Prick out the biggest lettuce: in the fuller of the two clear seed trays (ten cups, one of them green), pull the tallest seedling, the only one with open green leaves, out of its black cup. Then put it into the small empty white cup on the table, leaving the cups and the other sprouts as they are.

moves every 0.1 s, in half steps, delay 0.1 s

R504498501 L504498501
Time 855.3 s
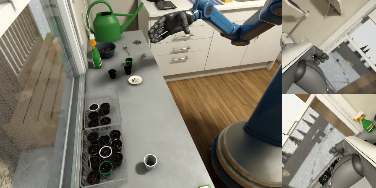C542 R531590449470512405407519532136t521485675i530648677m506649678r482650673l460647646e663638536 L590567263418514556556496583136t521515675i530352677m506351678r482350673l460353646e735631292

Ri499500500m500497500
Ri497500500m500473498r500485502l500497502
Ri494500500m501438479r501441491l502469509
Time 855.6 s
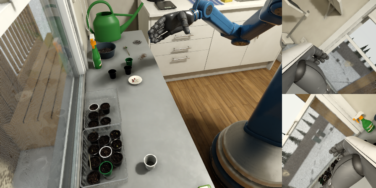C542 R531590449470512405407519532136t521485675i529648677m506647678r482649673l460647646e664638536 L590567263418514556556496583136t521515675i530352677m506351678r482350673l460353646e735631292

Ri493500499m502423446r502416458l509424494
Rm503444439r503429424l511414454
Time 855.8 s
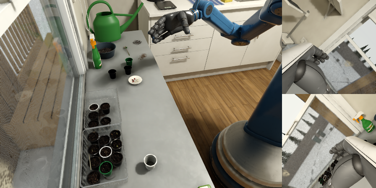C542 R531590449470512405407519532119t521485675i525648677m506601666r483608670l461627654e664638536 L590567263418514556556496583136t521515675i530352677m506351678r482350673l460353646e735631292

Rm502476456r501467433l506445432
Rm501495483r501494465l502484452
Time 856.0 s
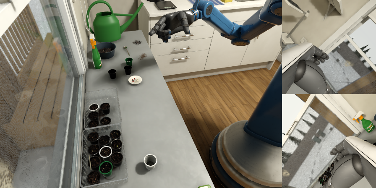C542 R531590449470512405407519532098t521484675i522644678m508564620r485557614l469558622e664638536 L590567263418514556556496583136t521515675i530352677m506351678r482350673l460353646e735631292

Rm500499491l500502479
Ri499501500m500500494r501501498l501501494
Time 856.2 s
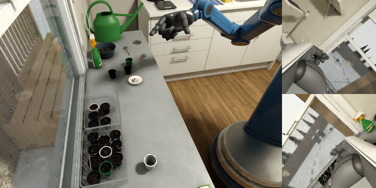C542 R531590449470512405407519532097t521484675i522643678m509562611r485556596l469554590e664638536 L590567263418514556556496583136t521515675i530352677m506351678r482350673l460353646e735631292

R501498496502500501500t500503501i499498500l501501495
R498502490504498501500t500507501i500494500
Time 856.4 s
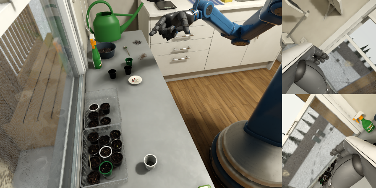C542 R531590449470512405407519532097t521484675i521644678m509562607r486557595l470555586e663638536 L590567263418514556556496583136t521515675i530352677m506351678r482350673l460353646e735631292

R495510479510496500500t500510501i500491500
R490520465516494500500t500511501i500491500
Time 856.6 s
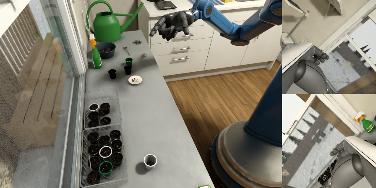C542 R530591447471514405407518532089t522490676i521638678m509562606r486557594l470555585e661638537 L590567263418514556556496583136t521515675i530352677m506351678r482350673l460353646e735631292

R488524456520494499500t500510500i500491500
R485526454522494499500t500510500i500490500
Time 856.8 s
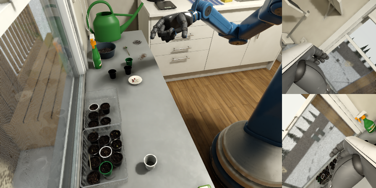C542 R529594443473521406406516530080t522496677i521633678m509562606r486557594l470555585e655637538 L590567263418514556556496583136t521515675i530352677m506351678r482350673l460353646e735631292

R487524454522494499500t500511500i500489500
R488524456522494499500t500511500i500489500
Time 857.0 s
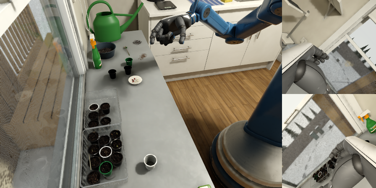C542 R527598438476529407405514529070t522503677i521626678m509562606r486557594l470555585e648636540 L590567263418514556556496583136t521515675i530352677m506351678r482350673l460353646e735631292

R488524456523494501500t500511500i500489500
R485524454523494501500t500510500i500489500
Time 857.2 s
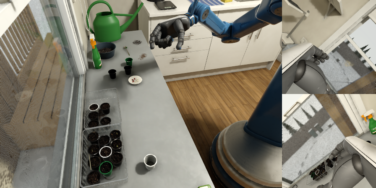C542 R525601433478536409405512528059t522510677i521619678m509562606r486557594l470555585e642634540 L590567263418514556556496583136t521515675i530352677m506351678r482350673l460353646e735631292

R487524454522492499500t500510500i500489500e420474510
R487524454522492499500t500510500i500489500e420470508
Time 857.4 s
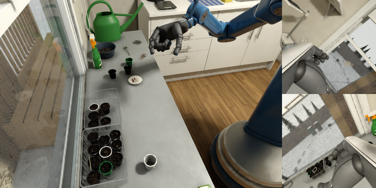C542 R523605428480543412404509526049t522516677i521612678m509562606r486557594l470555585e634632541 L590567263418514556556496583136t521515675i530352677m506351678r482350673l460353646e735631292

R487526454522494499500t500510500i500489500e418472503 L502496501
R487526454522494499500t500510500i500489500e417472497
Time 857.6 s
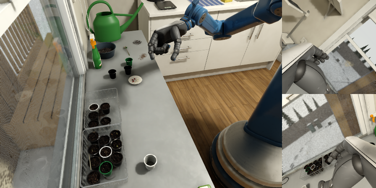C542 R522608423483550415403508524040t522522677i522605678m509562606r486557594l470555585e626629542 L590567263418514556556496583136t521515675i530352677m506351678r482350673l460353646e735631292

R487526454523494501500t500510500i500489500e417470495
R487524454523494501500t500511500i500489500
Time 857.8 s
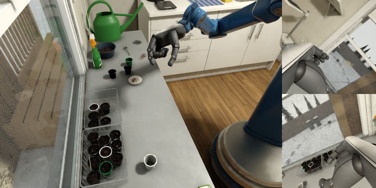C542 R520612418485557419403506522030t522528677i522598678m509562606r486557594l470555585e617626541 L590567263418514556556496583136t521515675i530352677m506351678r482350673l460353646e735631292

R487524452522494499500t499511500i500489500
R485524452522494499500t500511500i501488500
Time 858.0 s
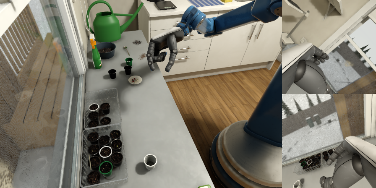C542 R518615413487564424402504520021t522535677i522592678m509562606r486557594l470555585e608622540 L590567263418514556556496583136t521515675i530352677m506351678r482350673l460353646e735631292

R487526452523492501500t500511500i501494500
R487526454523492501500t500511500i500494500e412448482
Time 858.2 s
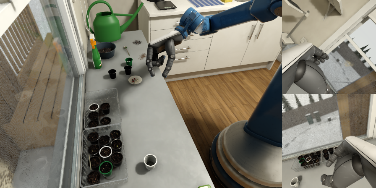C542 R517619408490570429402503518010t521542677i522584679m509562606r486557594l470555585e600618538 L590567263418514556556496583136t521515675i530352677m506351678r482350673l460353646e735631292

R487526454522494499500t500501499i500497499e411442478
R487526454522494499500t500500499i500494499m500500497r500500497l500501498e409440470
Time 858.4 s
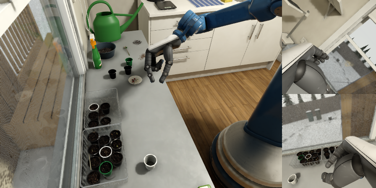C542 R515623403492576435401502515002t521548677i522582679m509562606r486557594l470555585e590612536 L590567263418514556556496583136t521515675i530352677m506351678r482350673l460353646e735631292

R487526452521494501500t500502500i500498500m500500499r500500499l501500500e410436467
R489526451521492501500
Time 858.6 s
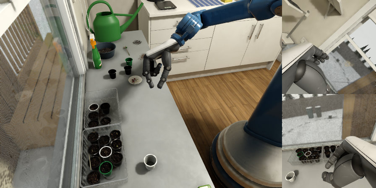C542 R513626398493581441401501513003t521547676i523579678m509562604r486557593l470556584e581606533 L590567263418514556556496583136t521515675i530352677m506351678r482350673l460353646e735631292

R489526451522492499500t500504500i500501500m500500502r500500502l500500501
R487526452522494499500t500501500i500499500m500500501r500500501
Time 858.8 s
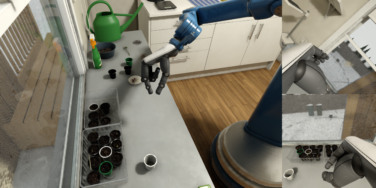C542 R512630393495585448400500510000t522550677i523579678m509562605r486557593l470555584e572598528 L590567263418514556556496583136t521515675i530352677m506351678r482350673l460353646e735631292

R489524453520494499500t500503500i500501500
R492522459518494500500
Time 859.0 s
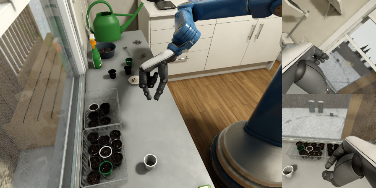C542 R510633388497589455400500507000t522551677i523579678m509562605r486557594l469556585e563588523 L590567263418514556556496583136t521515675i530352677m506351678r482350673l460353646e735631292

R491520463516494500500l501500500
R494514473513496501500
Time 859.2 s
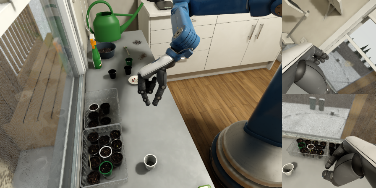C542 R509637384498592461400500505000t522553677i523580678m509562605r486557594l469556585e555576517 L590567263418514556556496583136t521515675i530352677m506351678r482350673l460353646e735631292

R496508482508496500500
R499506486506496501500
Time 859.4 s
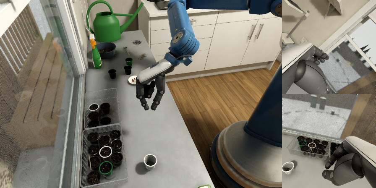C542 R508638381498594466400499504000t522553677i523580678m509562605r486557594l470556585e551565513 L590567263418514556556496583136t521515675i530352677m506351678r482350673l460353646e735631292

R497506486506498501500
R498508484508498500500
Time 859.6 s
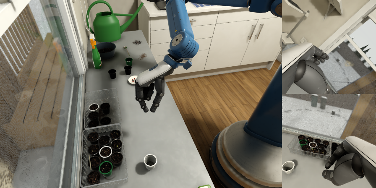C542 R507640379498595468400499502000t522553677i523580678m509562605r486557594l470556585e548552507 L590567263418514556556496583136t521515675i530352677m506351678r482350673l460353646e735631292

R497512478512496499500
R495516468514494499500
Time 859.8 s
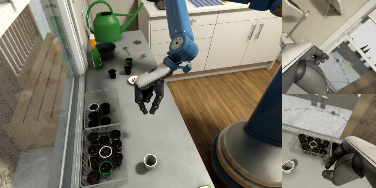C542 R506641378499596471400499502000t522553677i523580678m509562605r486557594l470556585e545541499 L590567263418514556556496583136t521515675i530352677m506351678r482350673l460353646e735631292

R493520463516494500500
R494522464516496500500
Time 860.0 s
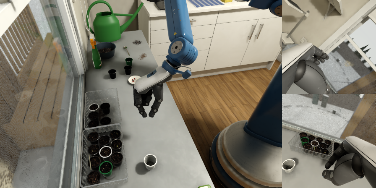C542 R505644374500597477400499499000t522553677i523580678m509562605r486557594l470556585e542532487 L590567263418514556556496583136t521515675i530352677m506351678r482350673l460353646e735631292

R493518469515496501500
R494514475512496499500
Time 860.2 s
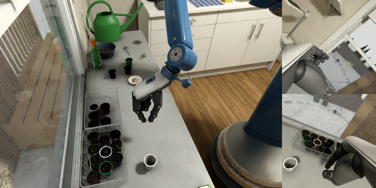C542 R504647370500598483400500498000t522553677i523580678m509562605r486557594l470556585e541527477 L590567263418514556556496583136t521515675i530352677m506351678r482350673l460353646e735631292

R497510478510496500500
R498510484508496500500
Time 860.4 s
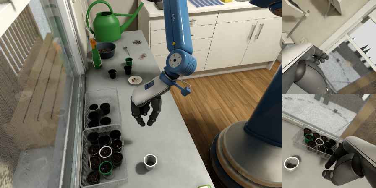C542 R503649368501599487400500496000t522553677i523580678m509562605r486557594l470556585e540525470 L590567263418514556556496583136t521515675i530352677m506351678r482350673l460353646e735631292

R499506488504498501500
R498502492502498501500
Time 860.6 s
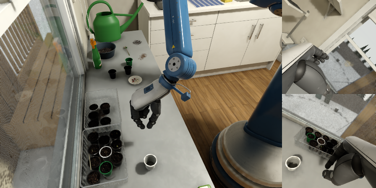C542 R503650366501600490400501495000t522553677i523580678m509562605r486557594l470556585e540524466 L590567263418514556556496583136t521515675i530352677m506351678r482350673l460353646e735631292

hold
hold
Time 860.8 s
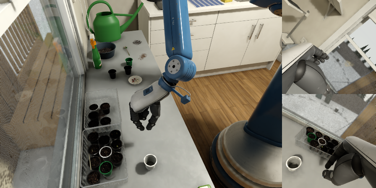C542 R503651365501600491400500494000t522553677i523580678m509562605r486557594l470556585e540524465 L590567263418514556556496583136t521515675i530352677m506351678r482350673l460353646e735631292

hold
hold
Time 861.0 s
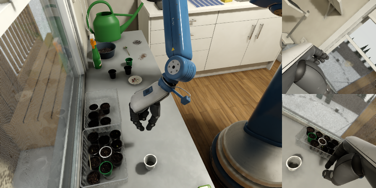C542 R503651365501600491400500494000t522553677i523580678m509562605r486557594l470556585e540524466 L590567263418514556556496583136t521515675i530352677m506351678r482350673l460353646e735631292

hold
R504494501
hold
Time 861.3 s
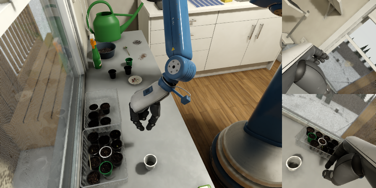C542 R503651365501600491400500494000t522553677i523580678m509562605r486557594l470556585e540524466 L590567263418514556556496583136t521515675i530352677m506351678r482350673l460353646e735631292

R504494501
hold
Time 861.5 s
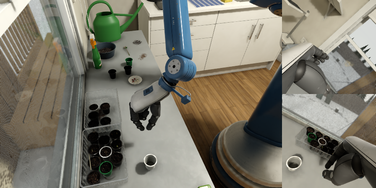C542 R503650365501600491400500494000t522553677i523580678m509562605r486557594l470556585e540524466 L590567263418514556556496583136t521515675i530352677m506351678r482350673l460353646e735631292

hold
R491496496
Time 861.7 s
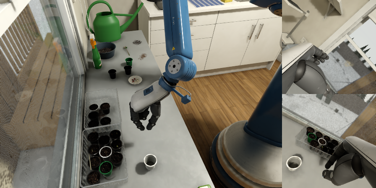C542 R503650365501600491400500494000t522553677i523580678m509562605r486557594l470556585e540524466 L590567263418514556556496583136t521515675i530352677m506351678r482350673l460353646e735631292

R477496489
R461494480
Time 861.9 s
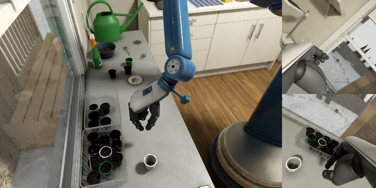C542 R500650364501600491400500494000t522553677i523580678m509562605r486557594l470556585e540524464 L590567263418514556556496583136t521515675i530352677m506351678r482350673l460353646e735631292

R451494474
R446496471500502502500
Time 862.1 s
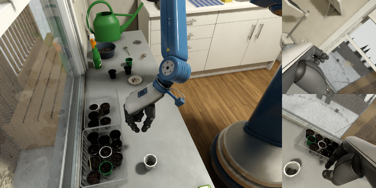C542 R495650361501600491400501494000t522553677i523580678m509562605r486557594l470556585e539523461 L590567263418514556556496583136t521515675i530352677m506351678r482350673l460353646e735631292

R444496472
R444500472500500502500
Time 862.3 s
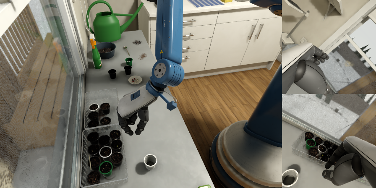C542 R488650358501600492400501495000t522553677i523580678m509562605r486557594l470556585e539523456 L590567263418514556556496583136t521515675i530352677m506351678r482350673l460353646e735631292

R447504473
R453510476
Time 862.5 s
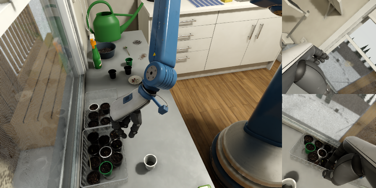C542 R482651355501600492400501495000t522553677i523580678m509562605r486557594l470556585e539524451 L590567263418514556556496583136t521515675i530352677m506351678r482350673l460353646e735631292

R458512479
R468516485
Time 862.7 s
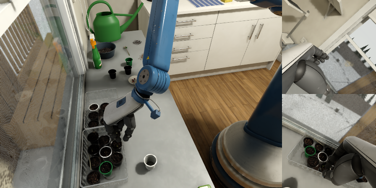C542 R477653353501600492400501495000t522553677i523580678m509562605r486557594l470556585e539526447 L590567263418514556556496583136t521515675i530352677m506351678r482350673l460353646e735631292

R479518490
R493514497
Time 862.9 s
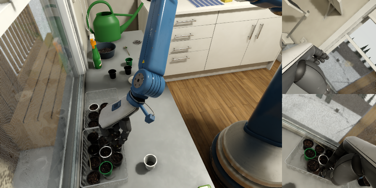C542 R475656351501600492400501495000t522553677i523580678m509562605r486557594l470556585e538528444 L590567263418514556556496583136t521515675i530352677m506351678r482350673l460353646e735631292

R500508500
hold
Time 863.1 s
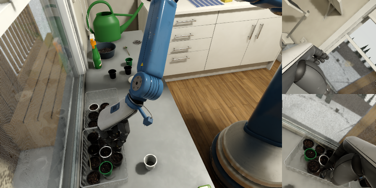C542 R474657351501600492400500495000t522553677i523580678m509562605r486557594l470556585e538528444 L590567263418514556556496583136t521515675i530352677m506351678r482350673l460353646e735631292

hold
hold
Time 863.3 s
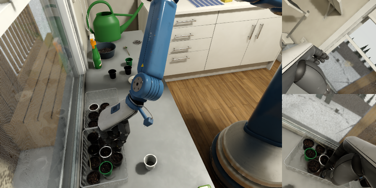C542 R474657351500600492400500495000t522553677i523580678m509562605r486557594l470556585e538529444 L590567263418514556556496583136t521515675i530352677m506351678r482350673l460353646e735631292

R502500500
R502504500
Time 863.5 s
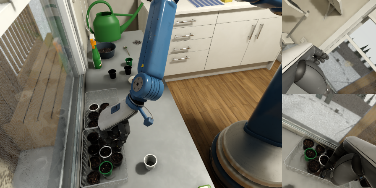C542 R474657351500600492400500495000t522553677i523580678m509562605r486557594l470556585e538529443 L590567263418514556556496583136t521515675i530352677m506351678r482350673l460353646e735631292

R504506499
R504506501
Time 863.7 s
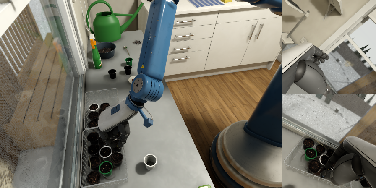C542 R474658351500600492400500495000t522553677i523580678m509562605r486557594l470556585e538529443 L590567263418514556556496583136t521515675i530352677m506351678r482350673l460353646e735631292

R502506501
R502506501
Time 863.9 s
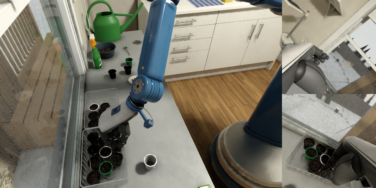C542 R474659351500600492400500495000t522553677i523580678m509562605r486557594l470556585e538530443 L590567263418514556556496583136t521515675i530352677m506351678r482350673l460353646e735631292

R502504501
hold
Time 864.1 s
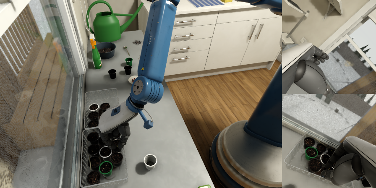C542 R474660351500600492400500495000t522553677i523580678m509562605r486557594l470556585e538530442 L590567263418514556556496583136t521515675i530352677m506351678r482350673l460353646e735631292

R502498501
hold
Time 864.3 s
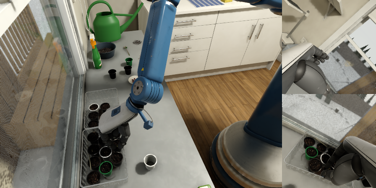C542 R474661351500600492400500495000t522553677i523580678m509562605r486557594l470556585e538530442 L590567263418514556556496583136t521515675i530352677m506351678r482350673l460353646e735631292

hold
hold
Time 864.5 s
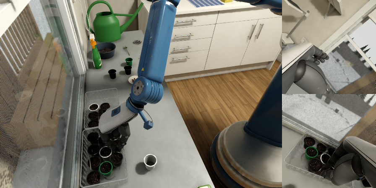C542 R474661351500600492400500495000t522553677i523580678m509562605r486557594l470556585e538530442 L590567263418514556556496583136t521515675i530352677m506351678r482350673l460353646e735631292

hold
hold
hold
Ri500499500
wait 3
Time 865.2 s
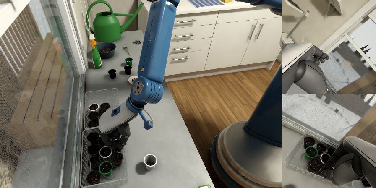C542 R474661351500600492400500495000t522553677i523580678m509562605r486557594l470556585e538530442 L590567263418514556556496583136t521515675i530352677m506351678r482350673l460353646e735631292

hold
hold
Ri500501500
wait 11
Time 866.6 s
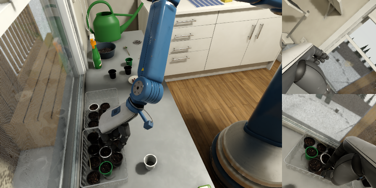C542 R474661351500600492400500495000t522553677i523580678m509562605r486557594l470556585e538530442 L590567263418514556556496583136t521515675i530352677m506351678r482350673l460353646e735631292

hold
R504494499
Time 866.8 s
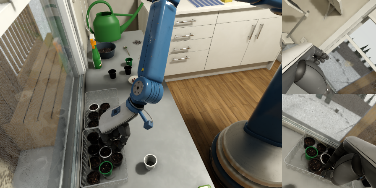C542 R474661351500600492400500495000t522553677i523580678m509562605r486557594l470556585e538530442 L590567263418514556556496583136t521515675i530352677m506351678r482350673l460353646e735631292

hold
hold
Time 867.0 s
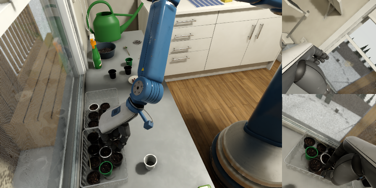C542 R474660351500600492400500495000t522553677i523580678m509562605r486557594l470556585e538530442 L590567263418514556556496583136t521515675i530352677m506351678r482350673l460353646e735631292

hold
Rt499504500i500497500
R502496501t500505500i501495500
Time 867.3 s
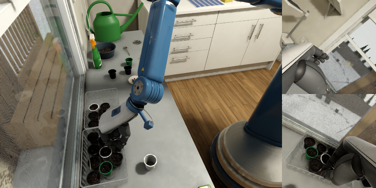C542 R474660351500600492400500495000t522554677i523580678m509562605r486557594l470556585e538530442 L590567263418514556556496583136t521515675i530352677m506351678r482350673l460353646e735631292

Rt500505500i501495500
Rt500502499i500497499
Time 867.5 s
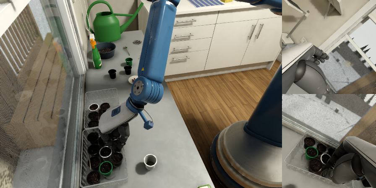C542 R474660351500600492400500495000t521556677i523577679m509562605r486557594l470556585e538530442 L590567263418514556556496583136t521515675i530352677m506351678r482350673l460353646e735631292

R502494501i500498499m500500498r500500498l500500498
Rm500500497r500500497
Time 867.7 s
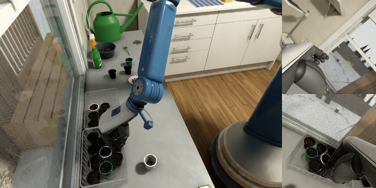C542 R474660351500600492400500495000t521556677i523577678m509562605r486557594l470556584e538530442 L590567263418514556556496583136t521515675i530352677m506351678r482350673l460353646e735631292

R502490501m500500497l500500498
R502484501m500500498r500500498l501500498
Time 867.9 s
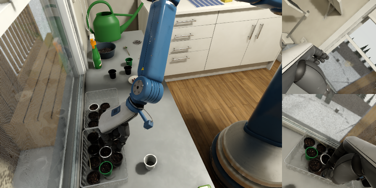C542 R474660351500600492400500495000t521556676i523577678m509562603r486557591l470556583e538530442 L590567263418514556556496583136t521515675i530352677m506351678r482350673l460353646e735631292

R504476501
R504472501
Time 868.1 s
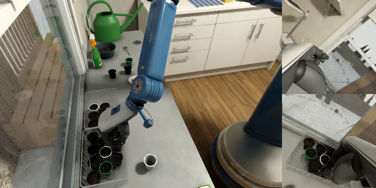C542 R474658351500600491400500495000t521556676i523577678m509562602r486557590l470556582e538529443 L590567263418514556556496583136t521515675i530352677m506351678r482350673l460353646e735631292

R502468501
R502468501
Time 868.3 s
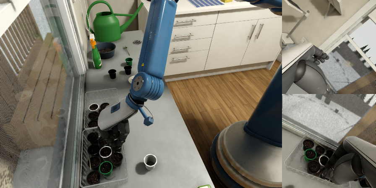C542 R474654351500600491400500495000t521556676i523577678m509562602r486557590l470556581e538527445 L590567263418514556556496583136t521515675i530352677m506351678r482350673l460353646e735631292

R504472501
R502478500
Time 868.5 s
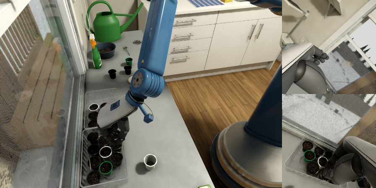C542 R474652351500600491400500495000t521556676i523577678m509562602r486557590l470556581e539526446 L590567263418514556556496583136t521515675i530352677m506351678r482350673l460353646e735631292

R502486501
R502492501
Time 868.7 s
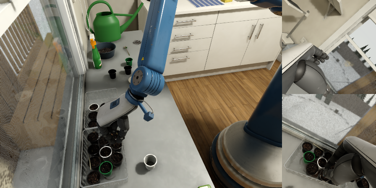C542 R474650351500600491400500495000t521556676i523577678m509562602r486557590l470556581e539526446 L590567263418514556556496583136t521515675i530352677m506351678r482350673l460353646e735631292

hold
hold
R515494501
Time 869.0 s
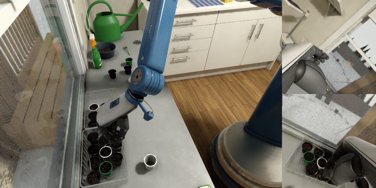C542 R474650351500600492400500495000t521556676i523577678m509562602r486557590l470556581e539525446 L590567263418514556556496583136t521515675i530352677m506351678r482350673l460353646e735631292

R531492499
R556490495
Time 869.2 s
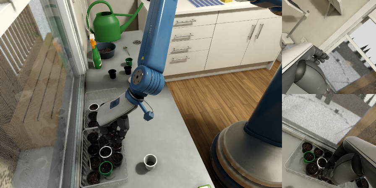C542 R476650351500600491400500495000t521556676i523577678m509562602r486557590l470556581e539525447 L590567263418514556556496583136t521515675i530352677m506351678r482350673l460353646e735631292

R578488490
R588490482
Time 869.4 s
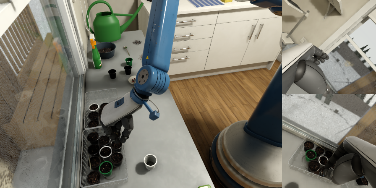C542 R482649350500600491400500495000t521556676i523577678m509562602r486557590l470556581e539523447 L590567263418514556556496583136t521515675i530352677m506351678r482350673l460353646e735631292

R587494476
R583504468
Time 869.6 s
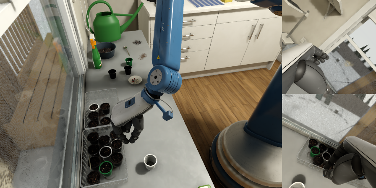C542 R492648348499600491400499495000t521556676i523577678m509562602r486557590l470556581e540521446 L590567263418514556556496583136t521515675i530352677m506351678r482350673l460353646e735631292

R578514465
R561524469
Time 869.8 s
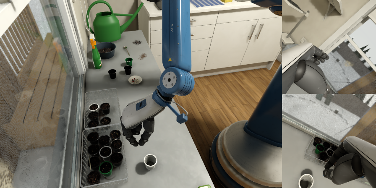C542 R500649344499600491400499495000t521556676i523577678m509562602r486557590l470556581e540521441 L590567263418514556556496583136t521515675i530352677m506351678r482350673l460353646e735631292

R540528476
R520526489
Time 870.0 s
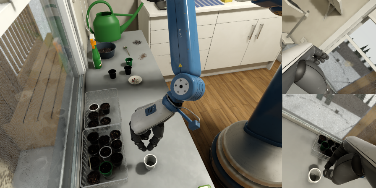C542 R506652341500600492400499495000t521556676i523577678m509562602r486557590l470556581e541522437 L590567263418514556556496583136t521515675i530352677m506351678r482350673l460353646e735631292

R510518498
R504508501
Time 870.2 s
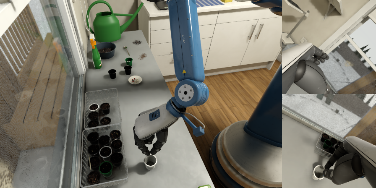C542 R507655340500600492400500495000t521556676i523577678m509562602r486557590l470556581e541523435 L590567263418514556556496583136t521515675i530352677m506351678r482350673l460353646e735631292

hold
hold
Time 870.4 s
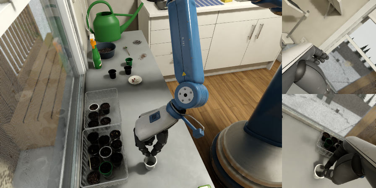C542 R507656340500600492400500495000t521556676i523577678m509562602r486557590l470556581e540523435 L590567263418514556556496583136t521515675i530352677m506351678r482350673l460353646e735631292

hold
R501496498
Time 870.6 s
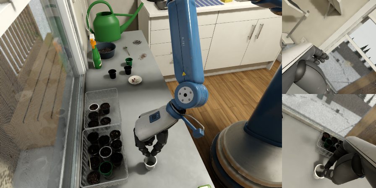C542 R507656340500600492400500495000t521556676i523577678m509562602r486557590l470556581e540523435 L590567263418514556556496583136t521515675i530352677m506351678r482350673l460353646e735631292

R501498494
R502504491
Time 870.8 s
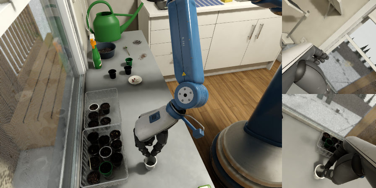C542 R507656339500600492400500495000t521556676i523577678m509562602r486557590l470556581e541523434 L590567263418514556556496583136t521515675i530352677m506351678r482350673l460353646e735631292

R503510493
R503514495
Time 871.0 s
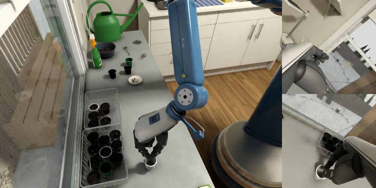C542 R507658338500600492400500495000t521556676i523577678m509562602r486557590l470556581e541524433 L590567263418514556556496583136t521515675i530352677m506351678r482350673l460353646e735631292

R501514498
R502512500
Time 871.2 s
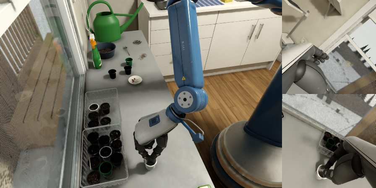C542 R507659338500600492400500495000t521556676i523577678m509562602r486557590l470556581e540525432 L590567263418514556556496583136t521515675i530352677m506351678r482350673l460353646e735631292

R502510501
R504506501
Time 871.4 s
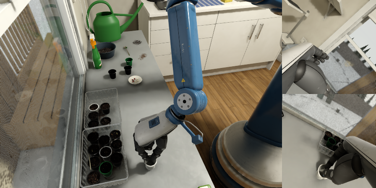C542 R507661338500600492400500495000t521556676i523577678m509562602r486557590l470556581e540526431 L590567263418514556556496583136t521515675i530352677m506351678r482350673l460353646e735631292

R504502501
R502500501
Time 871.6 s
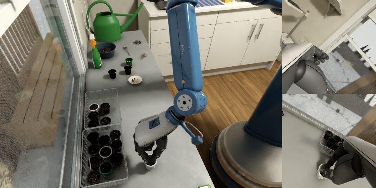C542 R507662338500600492400500495000t521556676i523577678m509562602r486557590l470556581e540527431 L590567263418514556556496583136t521515675i530352677m506351678r482350673l460353646e735631292

R502498501
hold
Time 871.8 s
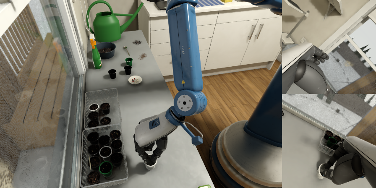C542 R507662338500600492400500495000t521556676i523577678m509562602r486557590l470556581e540527431 L590567263418514556556496583136t521515675i530352677m506351678r482350673l460353646e735631292

hold
R502494501t501501500i500499500
R502492501t500501500i500499500
R502490501t500499500i500501500
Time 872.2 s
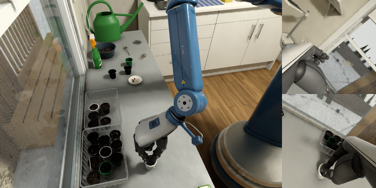C542 R507662338500600492400500495000t521556677i523577679m509562602r486557590l470556581e540527431 L590567263418514556556496583136t521515675i530352677m506351678r482350673l460353646e735631292

R502488501
R502488500t500498500i500502500
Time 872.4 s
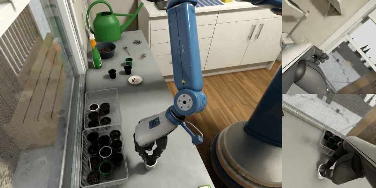C542 R507661338500600492400500495000t521555677i523577679m509562602r486557590l470556581e540526432 L590567263418514556556496583136t521515675i530352677m506351678r482350673l460353646e735631292

R504488499e503496487
R504486501t500495500i499506500m500500501r500500501l500500501e504494489
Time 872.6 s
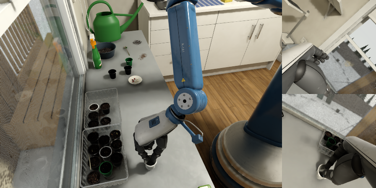C542 R507660338500600492400500495000t521554677i523578678m509562602r486557590l470556581e540525432 L590567263418514556556496583136t521515675i530352677m506351678r482350673l460353646e735631292

R502482501t500492500i499508500m500500502r500500502l500500502
R500480502498500500500t500489500i498511500m500500503r500500503
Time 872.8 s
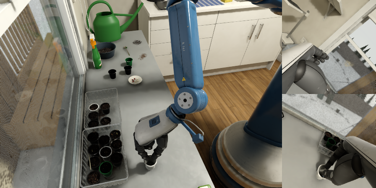C542 R507659338500600492400500495000t521552677i523581678m509562602r486557591l470556582e541524432 L590567263418514556556496583136t521515675i530352677m506351678r482350673l460353646e735631292

R500472502492500500500t500491500i499510500l500500502
R499456504485500499500t500494500
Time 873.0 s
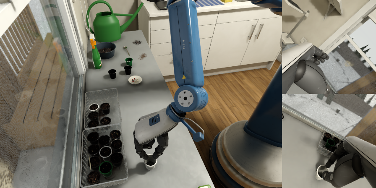C542 R507656338500600490400500495008t521545677i522587678m509562605r486557593l470556583e540523435 L590567263418514556556496583136t521515675i530352677m506351678r482350673l460353646e735631292

R496438507479500499500
R490422509473500498500
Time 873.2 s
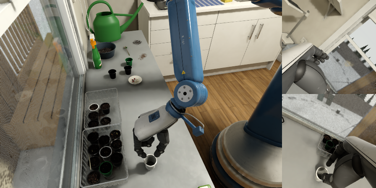C542 R506651338500599484400500495014t521542677i522591678m509562605r486557593l469556584e540522443 L590567263418514556556496583136t521515675i530352677m506351678r482350673l460353646e735631292

R483416508469500497500
R475414506467500498500
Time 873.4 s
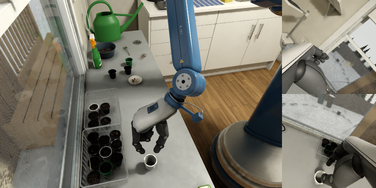C542 R505643338501596473400500495014t521541677i522592678m509562605r486557593l469556584e539522454 L590567263418514556556496583136t521515675i530352677m506351678r482350673l460353646e735631292

R468420505469500497500
R474440504475500498500
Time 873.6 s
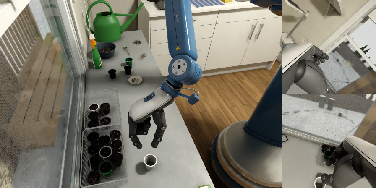C542 R502634338502593462400500495015t521541677i522592678m509562605r486557593l469556584e540524465 L590567263418514556556496583136t521515675i530352677m506351678r482350673l460353646e735631292

R484464502484500500500
R494482499
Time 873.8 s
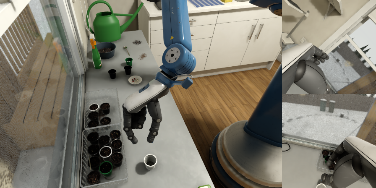C542 R499628338503589455400500495015t521541677i522592678m509562605r486557593l469556584e540526470 L590567263418514556556496583136t521515675i530352677m506351678r482350673l460353646e735631292

R500492500 L504498499
hold
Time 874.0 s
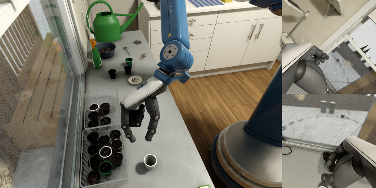C542 R498627338503588453400500495015t521541677i522592678m509562605r486557593l469556584e540526470 L590567263418514556556496583136t521515675i530352677m506351678r482350673l460353646e735631292

hold
hold
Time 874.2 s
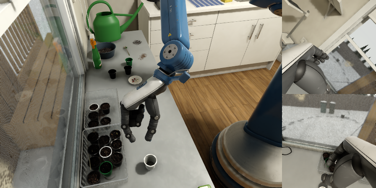C542 R498627338502588453400500495015t521541677i522592678m509562605r486557593l469556584e540526470 L590567263418514556556496583136t521515675i530352677m506351678r482350673l460353646e735631292

hold
Rm499500500
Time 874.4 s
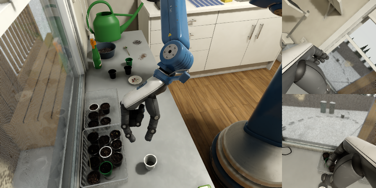C542 R498627338502588453400500495015t521541677i522592678m509562605r486557593l469556584e540527471 L590567263418514556556496583136t521515675i530352677m506351678r482350673l460353646e735631292

hold
hold
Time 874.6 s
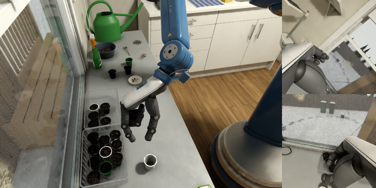C542 R498627338502588453400500495015t521541677i522592678m508562605r486557593l469556584e540527471 L590567263418514556556496583136t521515675i530352677m506351678r482350673l460353646e735631292

R502496501 L504498501
Ri501500500
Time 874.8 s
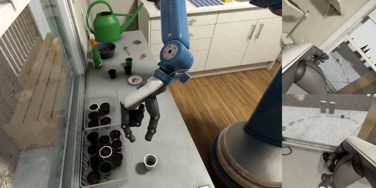C542 R498627338502588453400500495015t521541677i522592678m508562605r486557593l469556584e540526471 L590567263418514556556496583136t521515675i530352677m506351678r482350673l460353646e735631292

hold
Rm499500500
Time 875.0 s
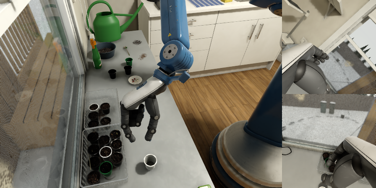C542 R498627338502588453400500495015t521541677i523592678m508562605r486557593l469556584e540527471 L590567263418514556556496583136t521515675i530352677m506351678r482350673l460353646e735631292

hold
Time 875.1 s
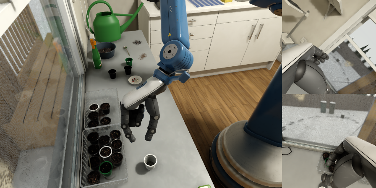C542 R498627338502588453400500495015t521541677i523592678m508562605r486557593l469556584e540527471 L590567263418514556556496583136t521515675i530352677m506351678r482350673l460353646e735631292

hold
Rm499500500
hold
Ri500501500
hold
Ri501501500
Rm499500500
Ri501501500
Ri501501500
hold
Rm499499500
hold
Ri501500500
hold
Rm499500500
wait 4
Rm499500500
done
